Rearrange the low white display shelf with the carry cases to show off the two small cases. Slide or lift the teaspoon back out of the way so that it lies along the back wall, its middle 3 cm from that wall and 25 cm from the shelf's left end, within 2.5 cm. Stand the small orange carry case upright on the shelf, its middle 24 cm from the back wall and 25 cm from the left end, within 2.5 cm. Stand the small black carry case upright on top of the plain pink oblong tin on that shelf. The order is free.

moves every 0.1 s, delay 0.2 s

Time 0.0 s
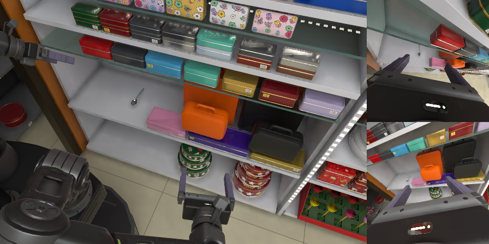C552 R523679347503538592599509492110e453602280 L393671457559567545580461453110e315582366

hold
R500499500 L495494498500501499500
L489485495501502498500
L483477492502502498500
R499500500 L478472490502503497500
L479473490502503497500
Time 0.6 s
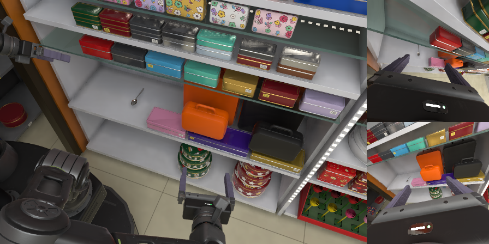C552 R523679347503538592599509492110e453602280 L390667456561566544578460452110e315582361

L484478493501502498500
L490488496500502499500
L496496499
L499499501500500500500
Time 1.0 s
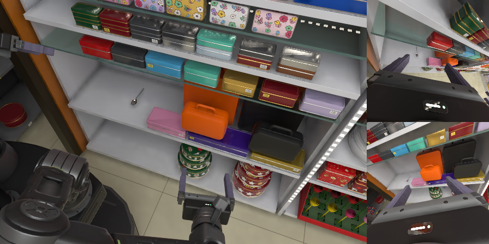C552 R523679347503538592599509492110e453602280 L382656452565562544575459448110e314584347

L500500501
hold
R500501501 L500502500
R500505501e500506500 L499506500e499506500
R499511500e499512500 L499512501e500513499
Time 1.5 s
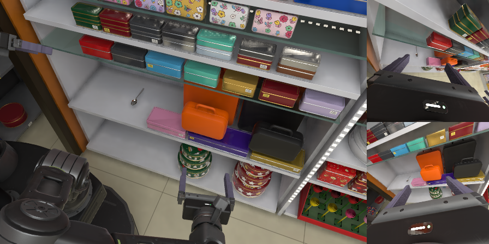C552 R523679347503538592599509492110e453602280 L382656452565562544575459447110e314584346

R499517500e499518501 L500518501e500519499
R500522501e501522500 L500522501e499521500
R500526501e502524498 L499526500e499521502
R500523500e501522498 L499524500e499520501
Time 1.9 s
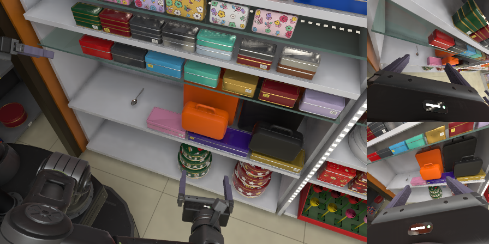C552 R523684347503538592599509492110e453607280 L382661452565562544575459447110e314589346

R499520500e500520500 L500521501e500520500
R499520500e500521500 L500521501e500520501
R500520501e500520500 L500520501e500520500
R500519501e500520500 L499520500e500520499
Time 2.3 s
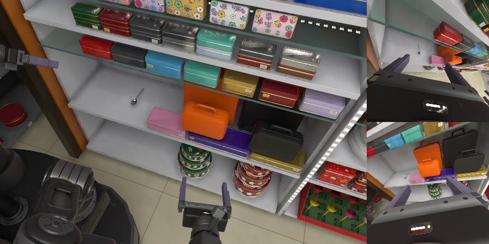C552 R523695347503538592599509492110e454617280 L382672451565562544575459447110e314598347

R500519500e500520500 L499520500e500520499
R499520500e500520500 L500520500e500520500
R499518501e500519501 L500519501e500520499
R500519501e500520501 L500520501e500520500
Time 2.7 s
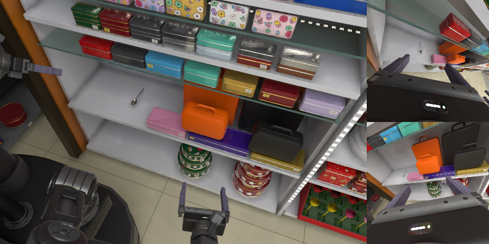C552 R523704347503538592599509492110e454626280 L382681451565562544575459447110e314607347

R500520500e500521500 L499521500e500521500
R500520500e500521500 L499520500e500521499
R499519500e500520501 L500519500e500521499
R499519501e500520501 L500519501e500520500
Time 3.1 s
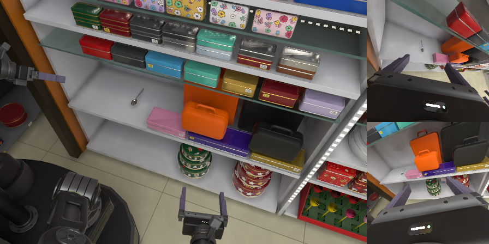C552 R523713347503538592599509492110e454635280 L382690452565562544575459447110e314616347

R500517501e499519501 L500517501e501520499
R500512500e498515502 L499513501e502519497
R500506500e498508502 L499507500e501511497
hold
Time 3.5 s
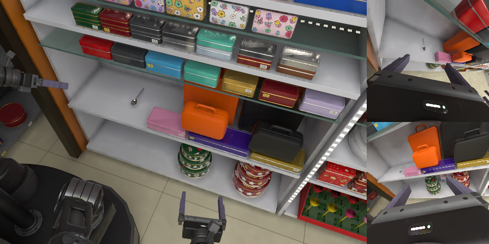C552 R523721348503538592599509493110e454644280 L382698452565562544575459447110e314626347

hold
hold
hold
hold
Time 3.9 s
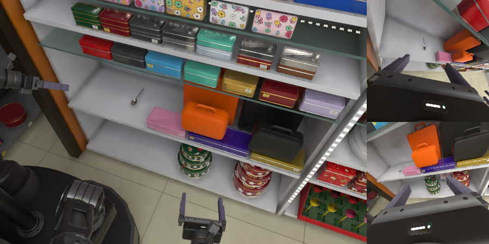C552 R523723347503538592599509492110e453646280 L382700451565562544575459447110e314628346

R500500502
R501501510499499501500
R502502524497498503500
R502504539494497504500
R500507553492496505500
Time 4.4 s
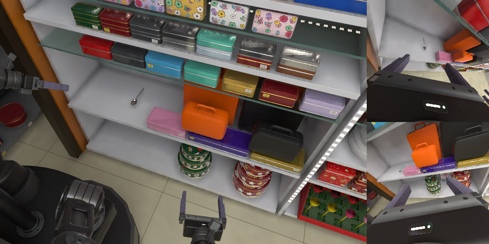C552 R523723350502539592599511493110e454646281 L382700451565562544575459447110e314628346

R494509566490496506500
R487511575488496506500
R477514580487496505500
R467517581485496504500e512482555
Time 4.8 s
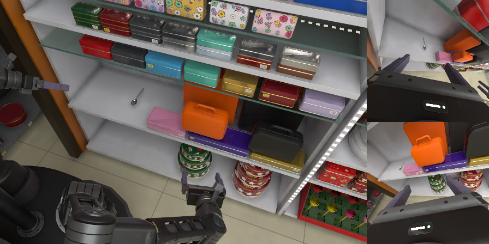C552 R521727376493551586598518498110e463641292 L382700451565562544575459447110e314628346

R458519577484496501500e503482558
R451520570484497499500e493482559
R446521560485499497500e484484556
R446521548486500494500e476486551
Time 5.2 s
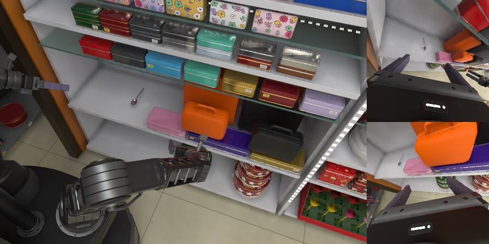C552 R505734410485568571598522500110e468633316 L382700452565562544575459447110e314628346

R449520535488500492500e472489544
R454517525490500491500e469492536
R462514517492501492500
R471511511495501493500
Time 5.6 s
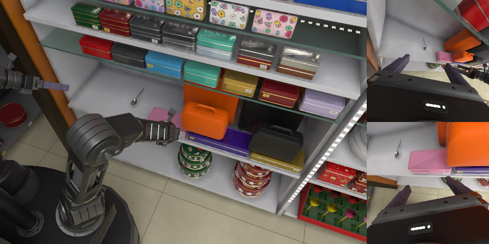C552 R482743429492583556599512497110e457627339 L382700452565562544575459447110e314628346

R480508506497501494500 L500499500
R488504503498500496500
R494501501499500498500
hold
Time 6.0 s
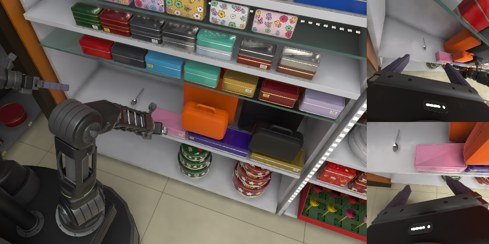C552 R470748433502587550600501495110e446625349 L382700452565562544575459447110e314628346

hold
hold
hold
R495499510500498500460
R490498521500497500460
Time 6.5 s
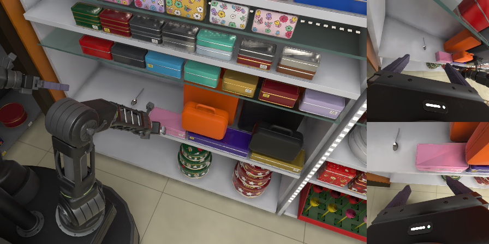C552 R470748433503587549600500494110e444625350 L382700452565562544575459447110e314628346

R485497532500497500460
R481496540500496500500
R479498544500497499460
R479500546500499499460
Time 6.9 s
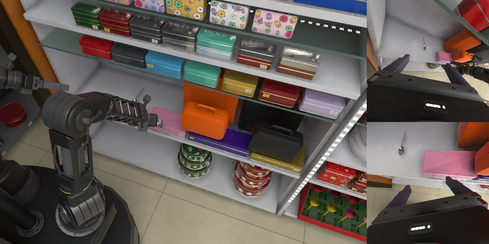C552 R464747444500587549600500499104e439626357 L382700452565562544575459447110e314628346

R479503546500501500460
R481506546500503500460
R483509546500506500460
R484511546500508500500
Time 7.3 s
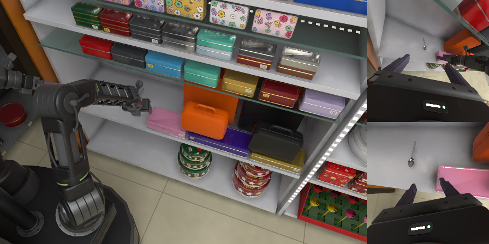C552 R455749464501588548600499499068e425633372 L382700452565562544575459448110e314628346

R486512546500511500500
R487512545500513501500
R488511544499514501500
R490509540499515501500
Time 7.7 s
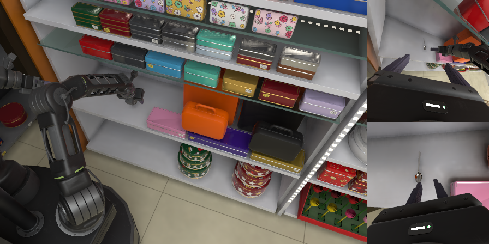C552 R448754484507589545599499485033e411648387 L382700452565562544575459448110e314628346

R493506530500511500500
R496503519500507500500
R498500510500504500500
R499499504501502500500
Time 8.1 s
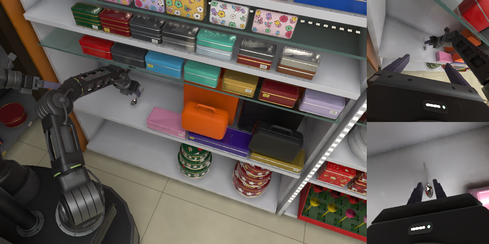C552 R443759499514590541595500468032e403668397 L382700452565562544575459448110e314628346

R501499501
hold
hold
hold
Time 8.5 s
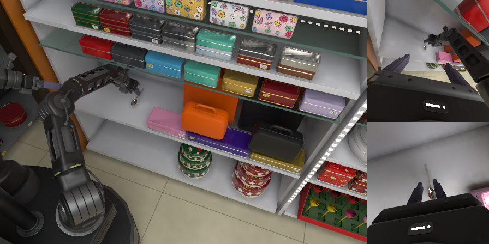C552 R442759501515590541594500465032e403671398 L382700452565562544575459447110e314628346

hold
hold
R501498499
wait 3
R501506501
R502513503500499500500
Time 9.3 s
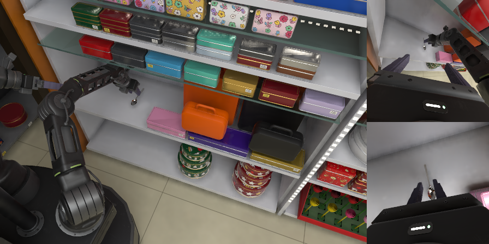C552 R443759501515590541594500465032e403671398 L382700452565562544575459447110e314628346

R503516504
R503515504500499500500
R503515504500499500500
R502513504
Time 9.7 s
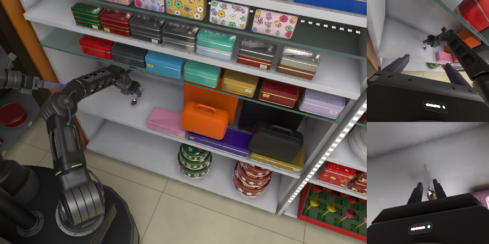C552 R443763503515590541594500466032e404674400 L382700452565562544575459447110e314628346

R502507502501499500500
hold
hold
hold
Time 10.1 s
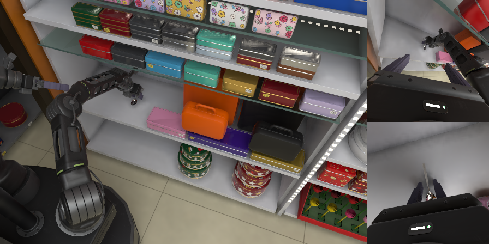C552 R444769504515590541594500467032e406677402 L382700452565562544575459447110e314628346

R500499499500500500467
hold
hold
hold
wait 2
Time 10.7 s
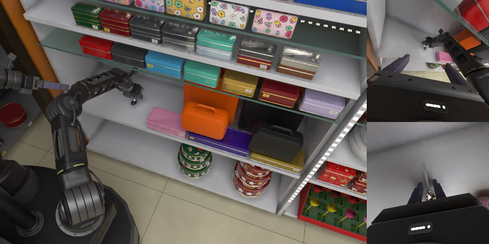C552 R444769504515590542595500467026e406677402 L382700452565562544575459447110e314628346

hold
hold
hold
hold
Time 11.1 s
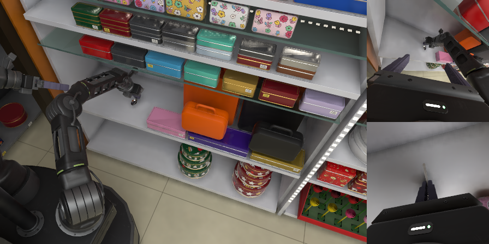C552 R444769504515590542595500467005e406677402 L382700452565562544575459447110e314628346

R500491501499498499500
R500484502499495498500
R499486505499491495500
R499492508498488493500
R499497509498486492500
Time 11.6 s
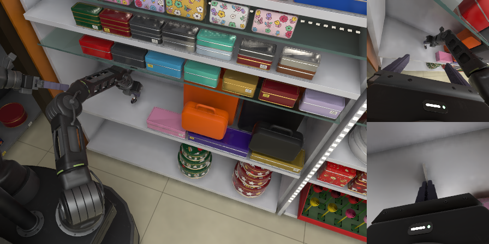C552 R444765505515590541596497473005e407676402 L382700452565562544575459447110e314628346

R499498510499485491500
R499499510500484490500
R499499511500484490500e499508501
R499499511501484491500
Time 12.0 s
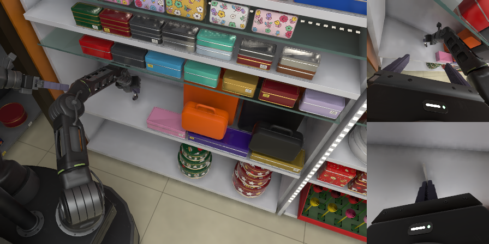C552 R443764509517589543598483494005e408678403 L382700452565562544575459447110e314628346

R498498511502484491500
R498498511502484491500
R498498511502484491500
R499498511503484491500
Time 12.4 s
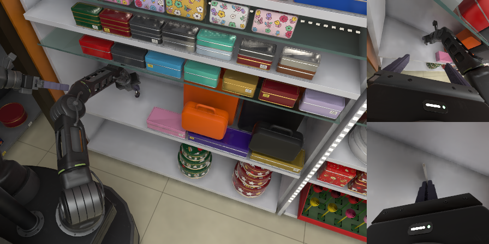C552 R443764514519585549593469518005e408680403 L382700452565562544575459447110e314628346

R498498511504485491500
R498498511504485491500
R497498511504484491500
R497498511505484492500
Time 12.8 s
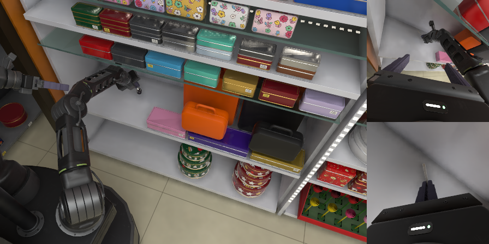C552 R441764520518580557581455537005e409680404 L382700452565562544575459447110e314628346

R498498512506484493500
R497498512506484493500
R497499511506484493500
R497498511507484493500
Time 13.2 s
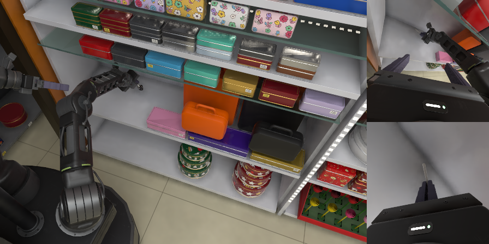C552 R440763525512574567564443551005e414677405 L382700452565562544575459447110e314628346

R497498511507483493500
R496498511507483494500
R495497511508484495500
R495497511509484496500
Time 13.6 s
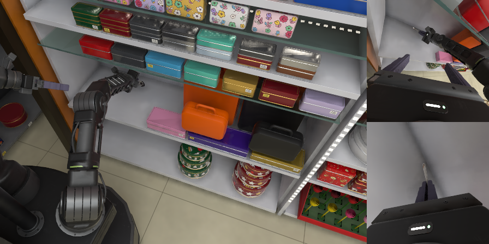C552 R439763530503566575543431558005e428675406 L382700452565562544575459447110e314628346

R496497511508485496500
R498499511507487497500
R498502509506489498500
R500508507504493499500
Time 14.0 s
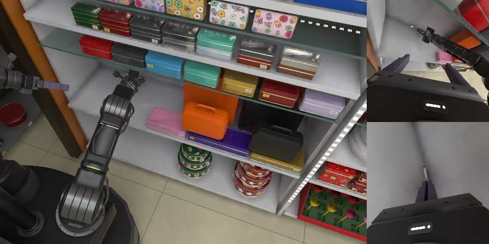C552 R436762535489557582525422557005e448681406 L382700452565562544575459447110e314628346

R501511506502497500500
R500508503
hold
hold
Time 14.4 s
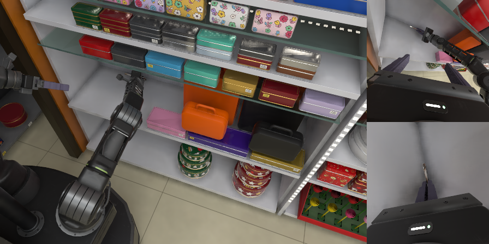C552 R437766538483553583519419555005e455692406 L382700452565562544575459447110e314628346

hold
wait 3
R499499500
hold
hold
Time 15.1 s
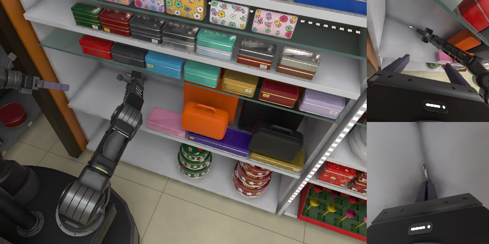C552 R436766538483553583519419555005e455693406 L382700452565562544575459447110e314628346

R500499499
hold
R500499499500500500510
hold
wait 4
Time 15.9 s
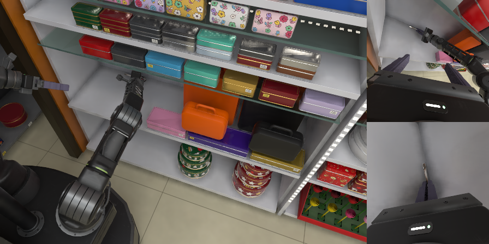C552 R436766538483553583519419556008e455693406 L382700452565562544575459447110e314628346

hold
hold
R502493490500500500507
R504484480
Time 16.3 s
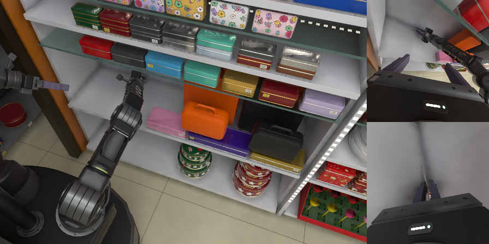C552 R436766539483553583519419555014e455693406 L382700452565562544575459447110e314628346

R508475473500499500500
R511474468499498500500
R516473465499498500500
R519473463499497500500
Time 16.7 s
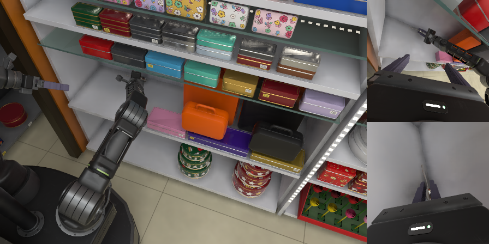C552 R438760531483553583519419555019e463683402 L382700452565562543574459447110e314628346

R522473462498496500500
R524473462498496500500
R525473461498496500500
R526473461498496499500
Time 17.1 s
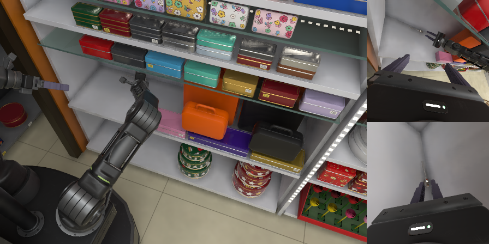C552 R446749515480554581517420558021e476669389 L382700452565562543574459447110e314628346

R526473461499496499500
R526474461500496499500
R527474461
R527474461501498499500
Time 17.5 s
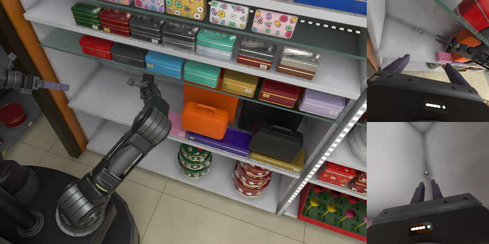C552 R458738499476556579513421560021e485658371 L382700452565562543574459447110e314628346

R528474461502498499500
R528475461502499499500
R529475461503500499500
R529476462504500498500
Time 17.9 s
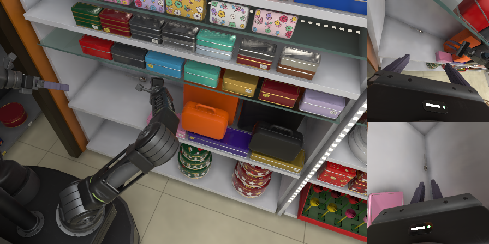C552 R470727482475555579510420559021e490652352 L382700452565562543574459447110e314628346

R531477462505501498500
R532477462506502498500
R533478462508503498500
R535480462509504498500
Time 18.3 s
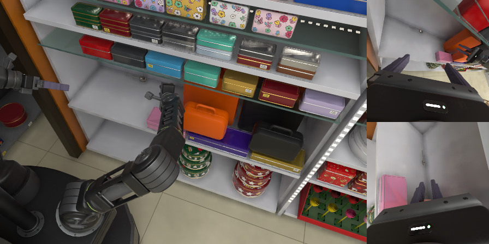C552 R483717465477552583508417555021e491649332 L382700452565562543574459447110e314628346

R538484463510505498500
R541489465511507497500
R544496467513508496500
R545503469514509496500
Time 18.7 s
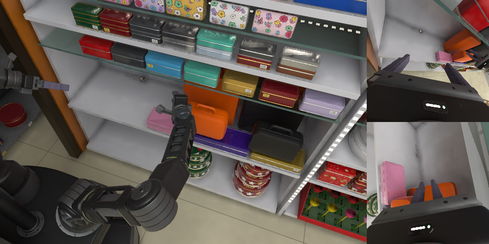C552 R498709449484542589508410543021e490654310 L382700452565562543574459447110e314628346

R543508473513509495500
R539510477512509495500
R530509483509507497500
R519506489506505498500
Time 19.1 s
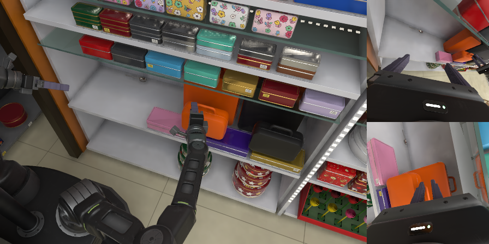C552 R518710436498524597507403524021e493675292 L382700452565562543574459447110e314628346

R510502494
R505501497501501499500
hold
hold
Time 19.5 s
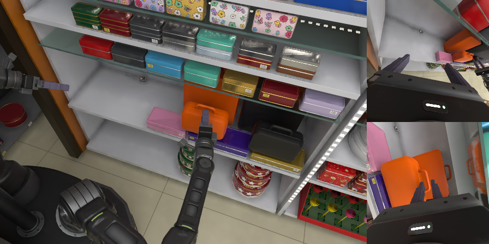C552 R528713431506514599505401514021e493690286 L382700452565562544575459447110e314628346

hold
R500500508
R501501515
R501501519
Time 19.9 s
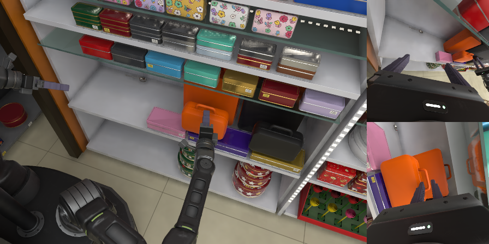C552 R528713430507514599505401513021e493691285 L382700452565562544575459447110e314628346

R501502520
R501502520
R501501519
R501502517
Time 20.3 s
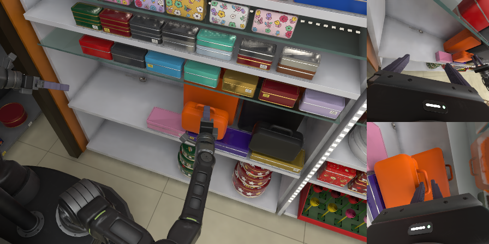C552 R529714438507514599505401513021e498692292 L382700452565562544575459447110e314628346

R500502514
R500500508
R500499502
hold
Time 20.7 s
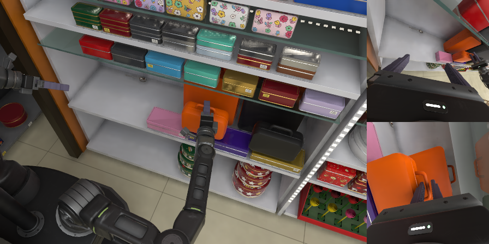C552 R529715446507514599505401513021e501694298 L382700452565562544575459447110e314628346

hold
R499499500500500500479
hold
hold
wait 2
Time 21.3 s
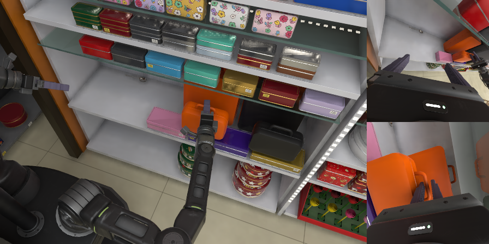C552 R529715446507514599505401513021e502694299 L382700452565562544575459447110e314628346

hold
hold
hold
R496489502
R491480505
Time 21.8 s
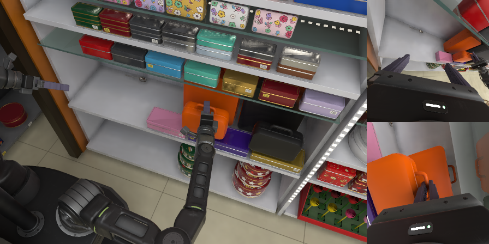C552 R529715446507514599505401513010e502694299 L382700452565562544575459447110e314628346

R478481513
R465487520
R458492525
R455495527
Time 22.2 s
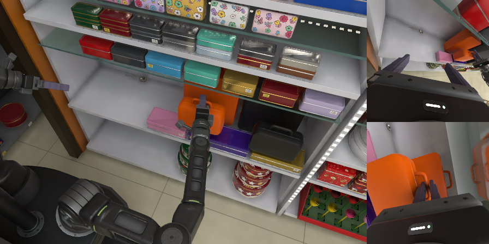C552 R522709450507514599505401514015e502689300 L382700452565562544575459447110e314628346

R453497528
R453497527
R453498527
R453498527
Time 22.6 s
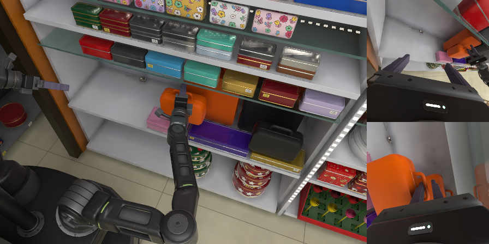C552 R503708462507514599505401514024e505689310 L382700452565562544575459447110e314628346

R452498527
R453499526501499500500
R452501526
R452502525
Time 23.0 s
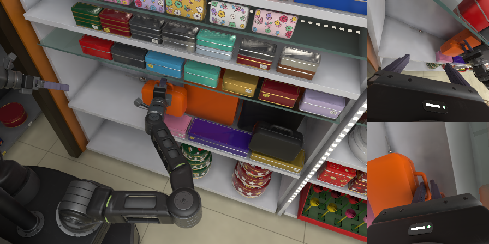C552 R482708474507514599505401513013e509691326 L382700452565562544575459447110e314628346

R451504524
R452506523e492511549
R452508521e488512548
R451511519e485513547
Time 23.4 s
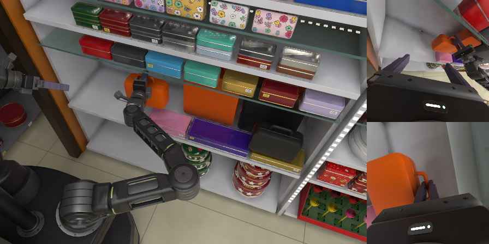C552 R460710485506513599505401513010e508694348 L382700452565562544575459448110e314628346

R451515515e481516545
R451518511500499500500e479518540 Le499498501
R454521508e478520535
R458521505e477518531
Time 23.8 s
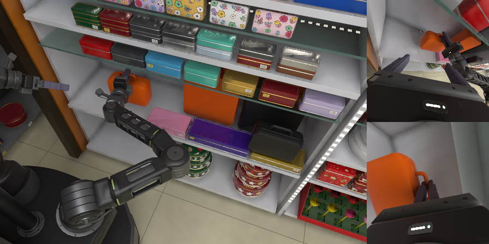C552 R439716492506513599505401513010e500701369 L382700452565562544575459448110e314629346

R466523503e481517523
R476520502e485513516
R487517501e492512507
R496514499
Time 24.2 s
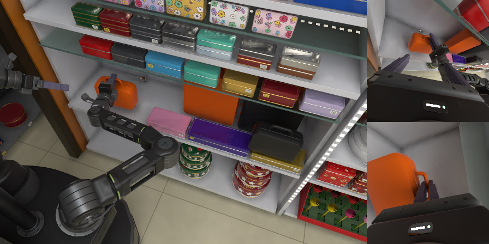C552 R422726495506513599504401513010e491709382 L382700452565562544575459447110e314628346

R500508499
hold
hold
hold
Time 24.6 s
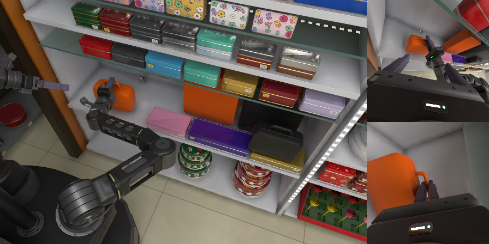C552 R420731495505512599505401512010e488713384 L382700452565562544575459447110e314628346

R500501499499500499511
hold
hold
R500501500
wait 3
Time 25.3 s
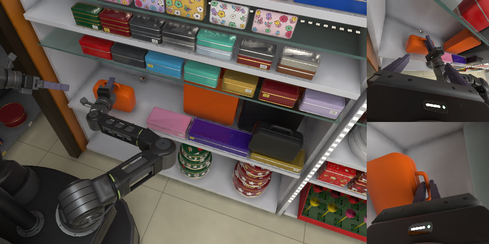C552 R420731495505512599505401512019e488714384 L382700452565562544575459447110e314628346

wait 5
R501500499
hold
hold
hold
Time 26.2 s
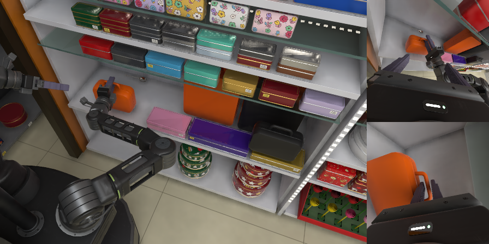C552 R420731495505513599505401513021e488713384 L382700452565562544575459447110e314628346

R500498499
R500497498
R500496492
R499496485
R498497479
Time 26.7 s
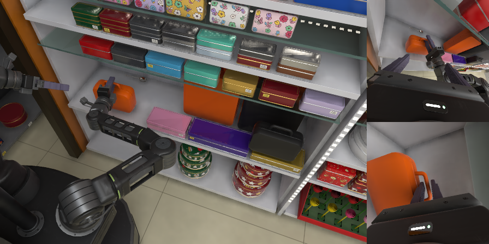C552 R420731494505513599505401513021e488713384 L382700452565562544575459447110e314628346

R500496476500500500500
R505494474500499500500
R514493474500498500500
R529490485501495500500e525490461
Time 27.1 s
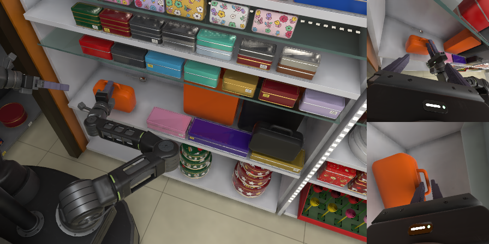C552 R420729485505513599505401513021e491712381 L382700452565562544575459447110e314628346

R542487499502493500500
R548485506502493499500
R550485507502493499500
R551485503502494500500
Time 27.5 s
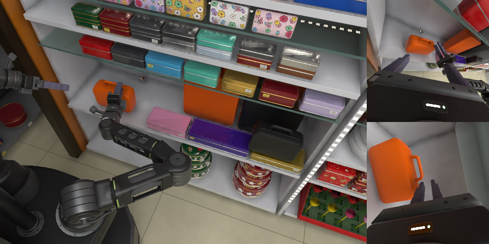C552 R435725481497512599504401512021e502707365 L382700452565562543574459447110e314628346

R551485498502495500500
R551486492
R551486488501498500500
R549486483501500500500
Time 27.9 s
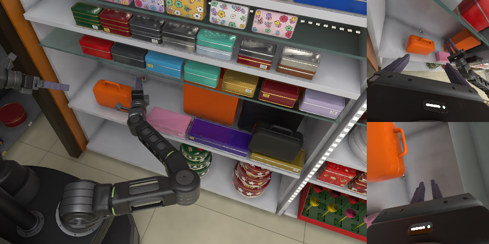C552 R457719482490509599502400510021e508699346 L382700452565562543574459447110e314628346

R549487480
R547487477500502500500
R548487475500503499500
R547488474501503499500
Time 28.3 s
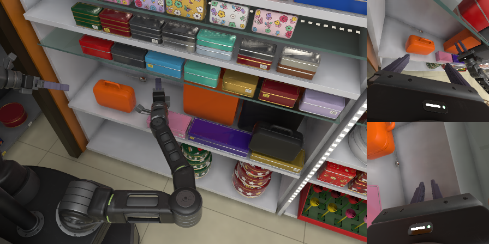C552 R480713474490509599502400509021e509696329 L382700452565562543575459447110e314628346

R546490474501504500500
R546490473500504500500
R546490472500504500500
R546491471500505500500
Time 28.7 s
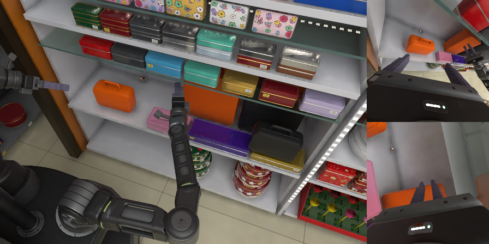C552 R501708463495509600502400509021e507694313 L382700452565562544575459447110e314628346

R546492470500505500500
R546492470499505499500
R545494470499505499500
R545495470500505500500
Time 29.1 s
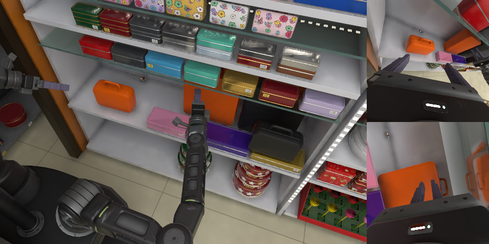C552 R522705450502509600503400509021e503693302 L382700452565562544575459447110e314628346

R546497469500506500500
R546499470499506500500
R546502470499506500500
R547504470500506500500
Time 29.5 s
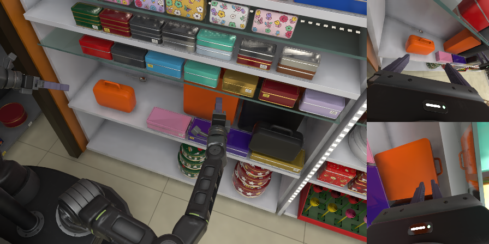C552 R542703437510510599503401510021e499693294 L382700452565562544575459447110e314628346

R547505471500505499500
R547507472499506499500
R546509472498506500500
R546510472499506500500
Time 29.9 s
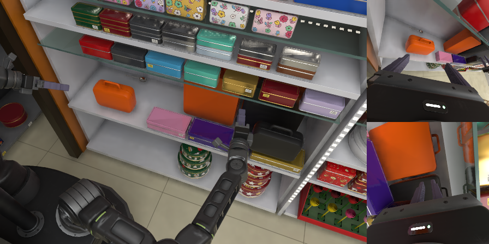C552 R564706425518511598503401511021e498695292 L382700452565562544575459447110e314628346

R545510472499506500500
R544511473499506500500
R541510476499506499500
R531507481499505499500
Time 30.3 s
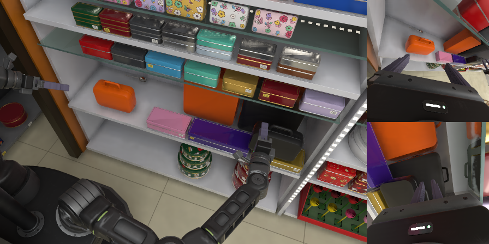C552 R585710412527513595504401512021e500698295 L382700452565562544575459447110e314628346

R519503488
R510501494
R505500497500501500500
hold
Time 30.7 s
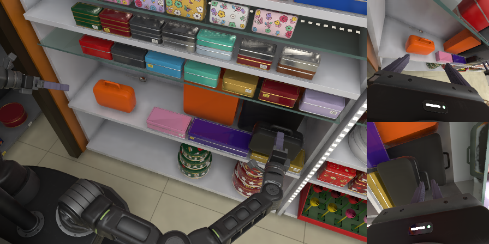C552 R597714406532514594504401513021e502700299 L382700452565562544575459447110e314628346

hold
hold
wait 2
R498499501
hold
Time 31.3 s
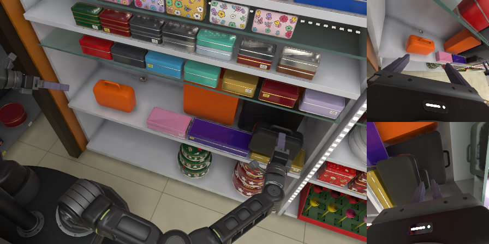C552 R598714405532514594504401513021e502700300 L382700452565562544575459447110e314628346

hold
hold
R502499505500497501500
R504500510500494501500
R505501516500492501500
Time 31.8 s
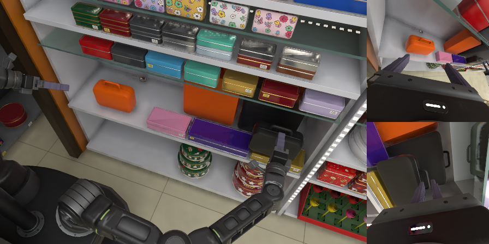C552 R597714405532514594504401513021e502700300 L382700452565562544575459447110e314628346

R506502518500492501500
R505502520500494500500
R504502520500497500500
R504501518
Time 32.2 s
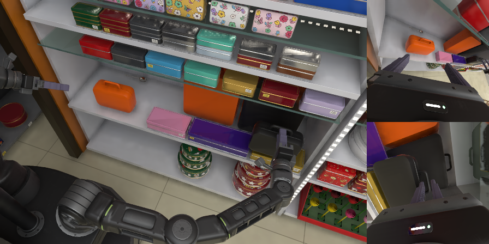C552 R600715411521514597505401513021e507702313 L382700452565562544575459447110e314628346

R503501515
R501500509
hold
hold
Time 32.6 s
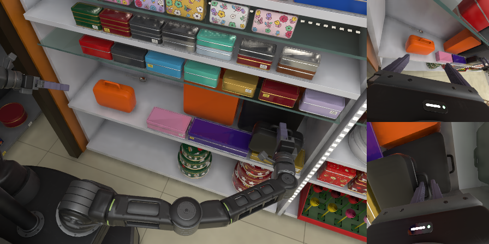C552 R602716419519514597505401513021e509703325 L382700452565562544575459447110e314628346

hold
hold
R500499500500500500479
hold
R499499500
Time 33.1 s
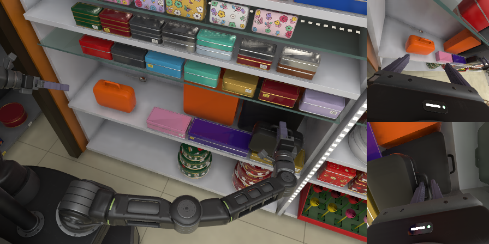C552 R602716420519514597505401513021e509703326 L382700452565562544575459447110e314628346

hold
hold
hold
hold
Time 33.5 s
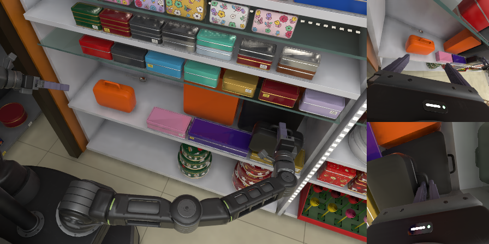C552 R602716420519514597505401513011e509703326 L382700452565562544575459447110e314628346

hold
R495489501500499499500
R489480503500497499500
R475478509500493499500
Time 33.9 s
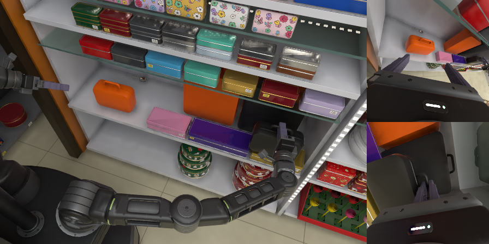C552 R602716420519514597506401513010e509703326 L382700452565562544575459447110e314628346

R460485515500488499500e499496487
R451490518501485500500e498501488
R447493519501484500500e498500490
R445494520500485500500e498499490
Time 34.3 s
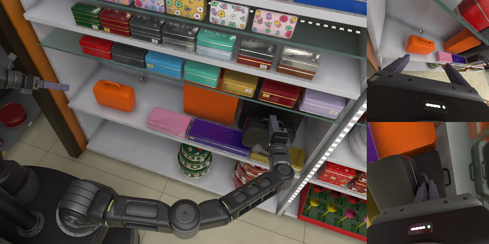C552 R589709425506514599503401514010e509699321 L382700452565562544575459447110e314628346

R446495519500486500500
R446495519500488499500
R447495519500490499500
R447495520501491500500
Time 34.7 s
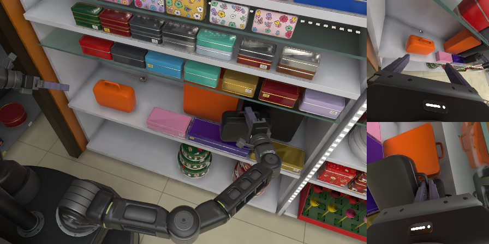C552 R565707433485514598500401514010e508699316 L382700452565562544575459447110e314628346

R448497519501493500500
R448497519500495500500
R449497519e497498490
R449498520500500500500
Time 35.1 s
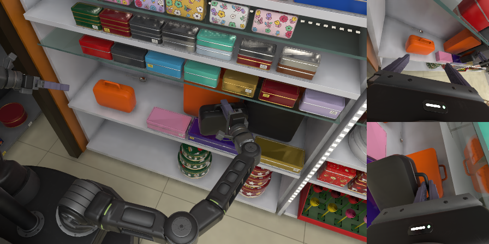C552 R542706441474513596498401513010e507698311 L382700452565562544575459447110e314628346

R450498519500502500500
R451499519500504500500
R451501520500506500500
R452504520500508500500
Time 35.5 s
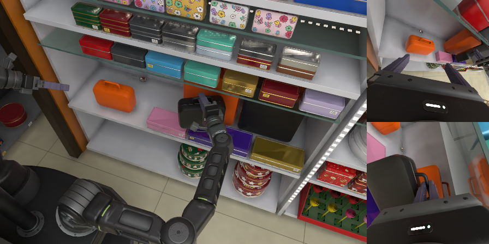C552 R520706450475514596498401514010e505696307 L382700452565562544575459447110e314628346

R453506520500510500500
R455508519500511500500
R459510517500511500500
R467511513500509501500
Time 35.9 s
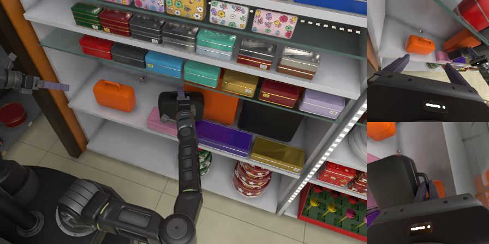C552 R499709459489513598500401514010e505690307 L382700452565562544575459447110e314628346

R476513510500507501500
R487514506500504500500
R495513502
R499507499
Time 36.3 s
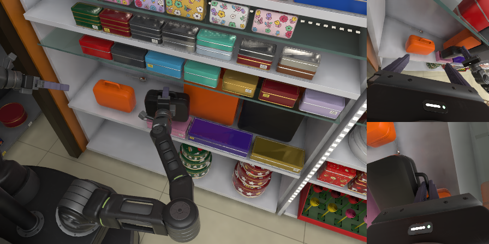C552 R485715464501513599502401513010e507687316 L382700452565562544575459447110e314628346

hold
hold
hold
R499501500499500499511
hold
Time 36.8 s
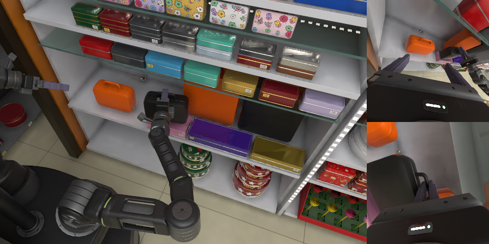C552 R485717464502513599503401513010e508690318 L382700452565562544575459447110e314628346

hold
hold
hold
hold
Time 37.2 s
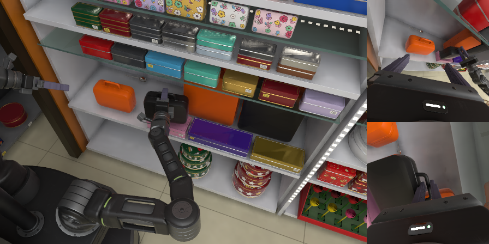C552 R485717464502513599503401513021e508690318 L382700452565562544575459447110e314628346

hold
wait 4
R500500499
R501500499
hold
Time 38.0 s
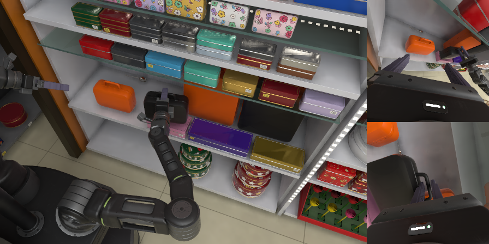C552 R485717464502514599503401514021e508690318 L382700452565562544575459447110e314628346

hold
R500498500
R500496498
R499495493
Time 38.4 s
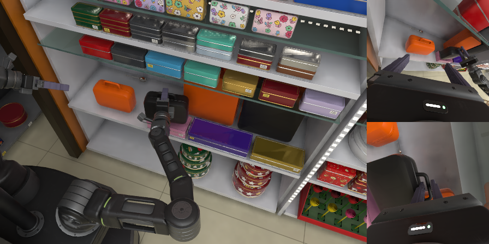C552 R485717464502513599503401513021e508690318 L382700452565562544575459447110e314628346

R499497486
R499498480
R498497477
R497496471499499500500
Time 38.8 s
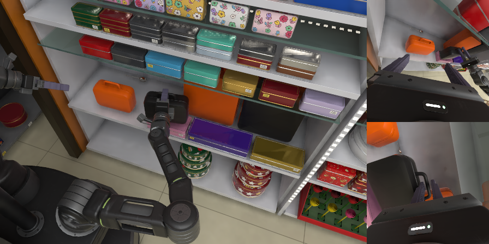C552 R486716461502514599503401514021e507688314 L382700452565562544575459447110e314628346

R495493466498497500500
R489485470495493502500
R483478477492489504500
R480477482491487505500
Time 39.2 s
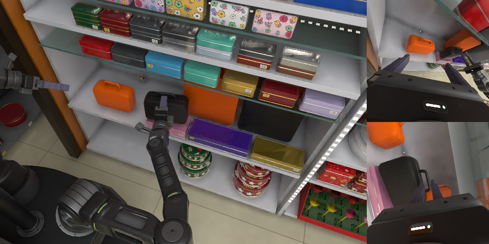C552 R485715448500515599502401515021e501685300 L382700452565562544575459447110e314628346

R481479485491487505500
R485483490493489504500
R489489493495493503500
R494494497498496502500
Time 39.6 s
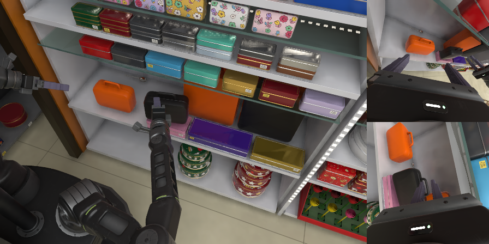C552 R477706439482528594505404529021e491668293 L382700452565562544575459447110e314628346

hold
hold
hold
hold
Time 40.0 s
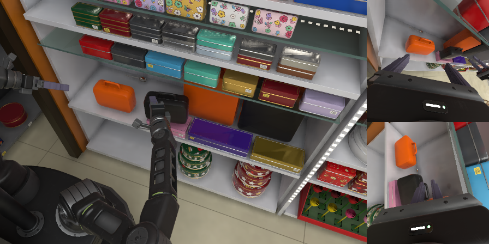C552 R475703437475531592506406534021e488664293 L382700452565562544575459447110e314628346

hold
hold
hold
hold
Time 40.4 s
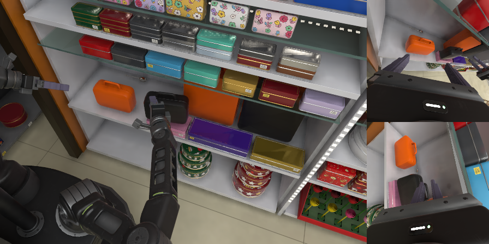C552 R475703438475531592506406533021e489664293 L382700452565562544575459447110e314628346

hold
hold
hold
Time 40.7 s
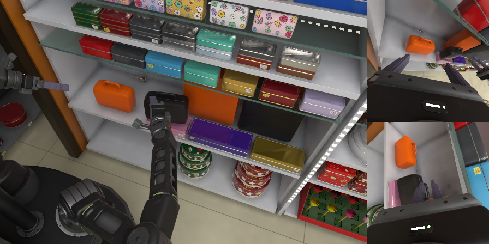C552 R475703438475531592506406533021e489664292 L382700452565562544575459447110e314628346

hold
hold
hold
hold
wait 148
done
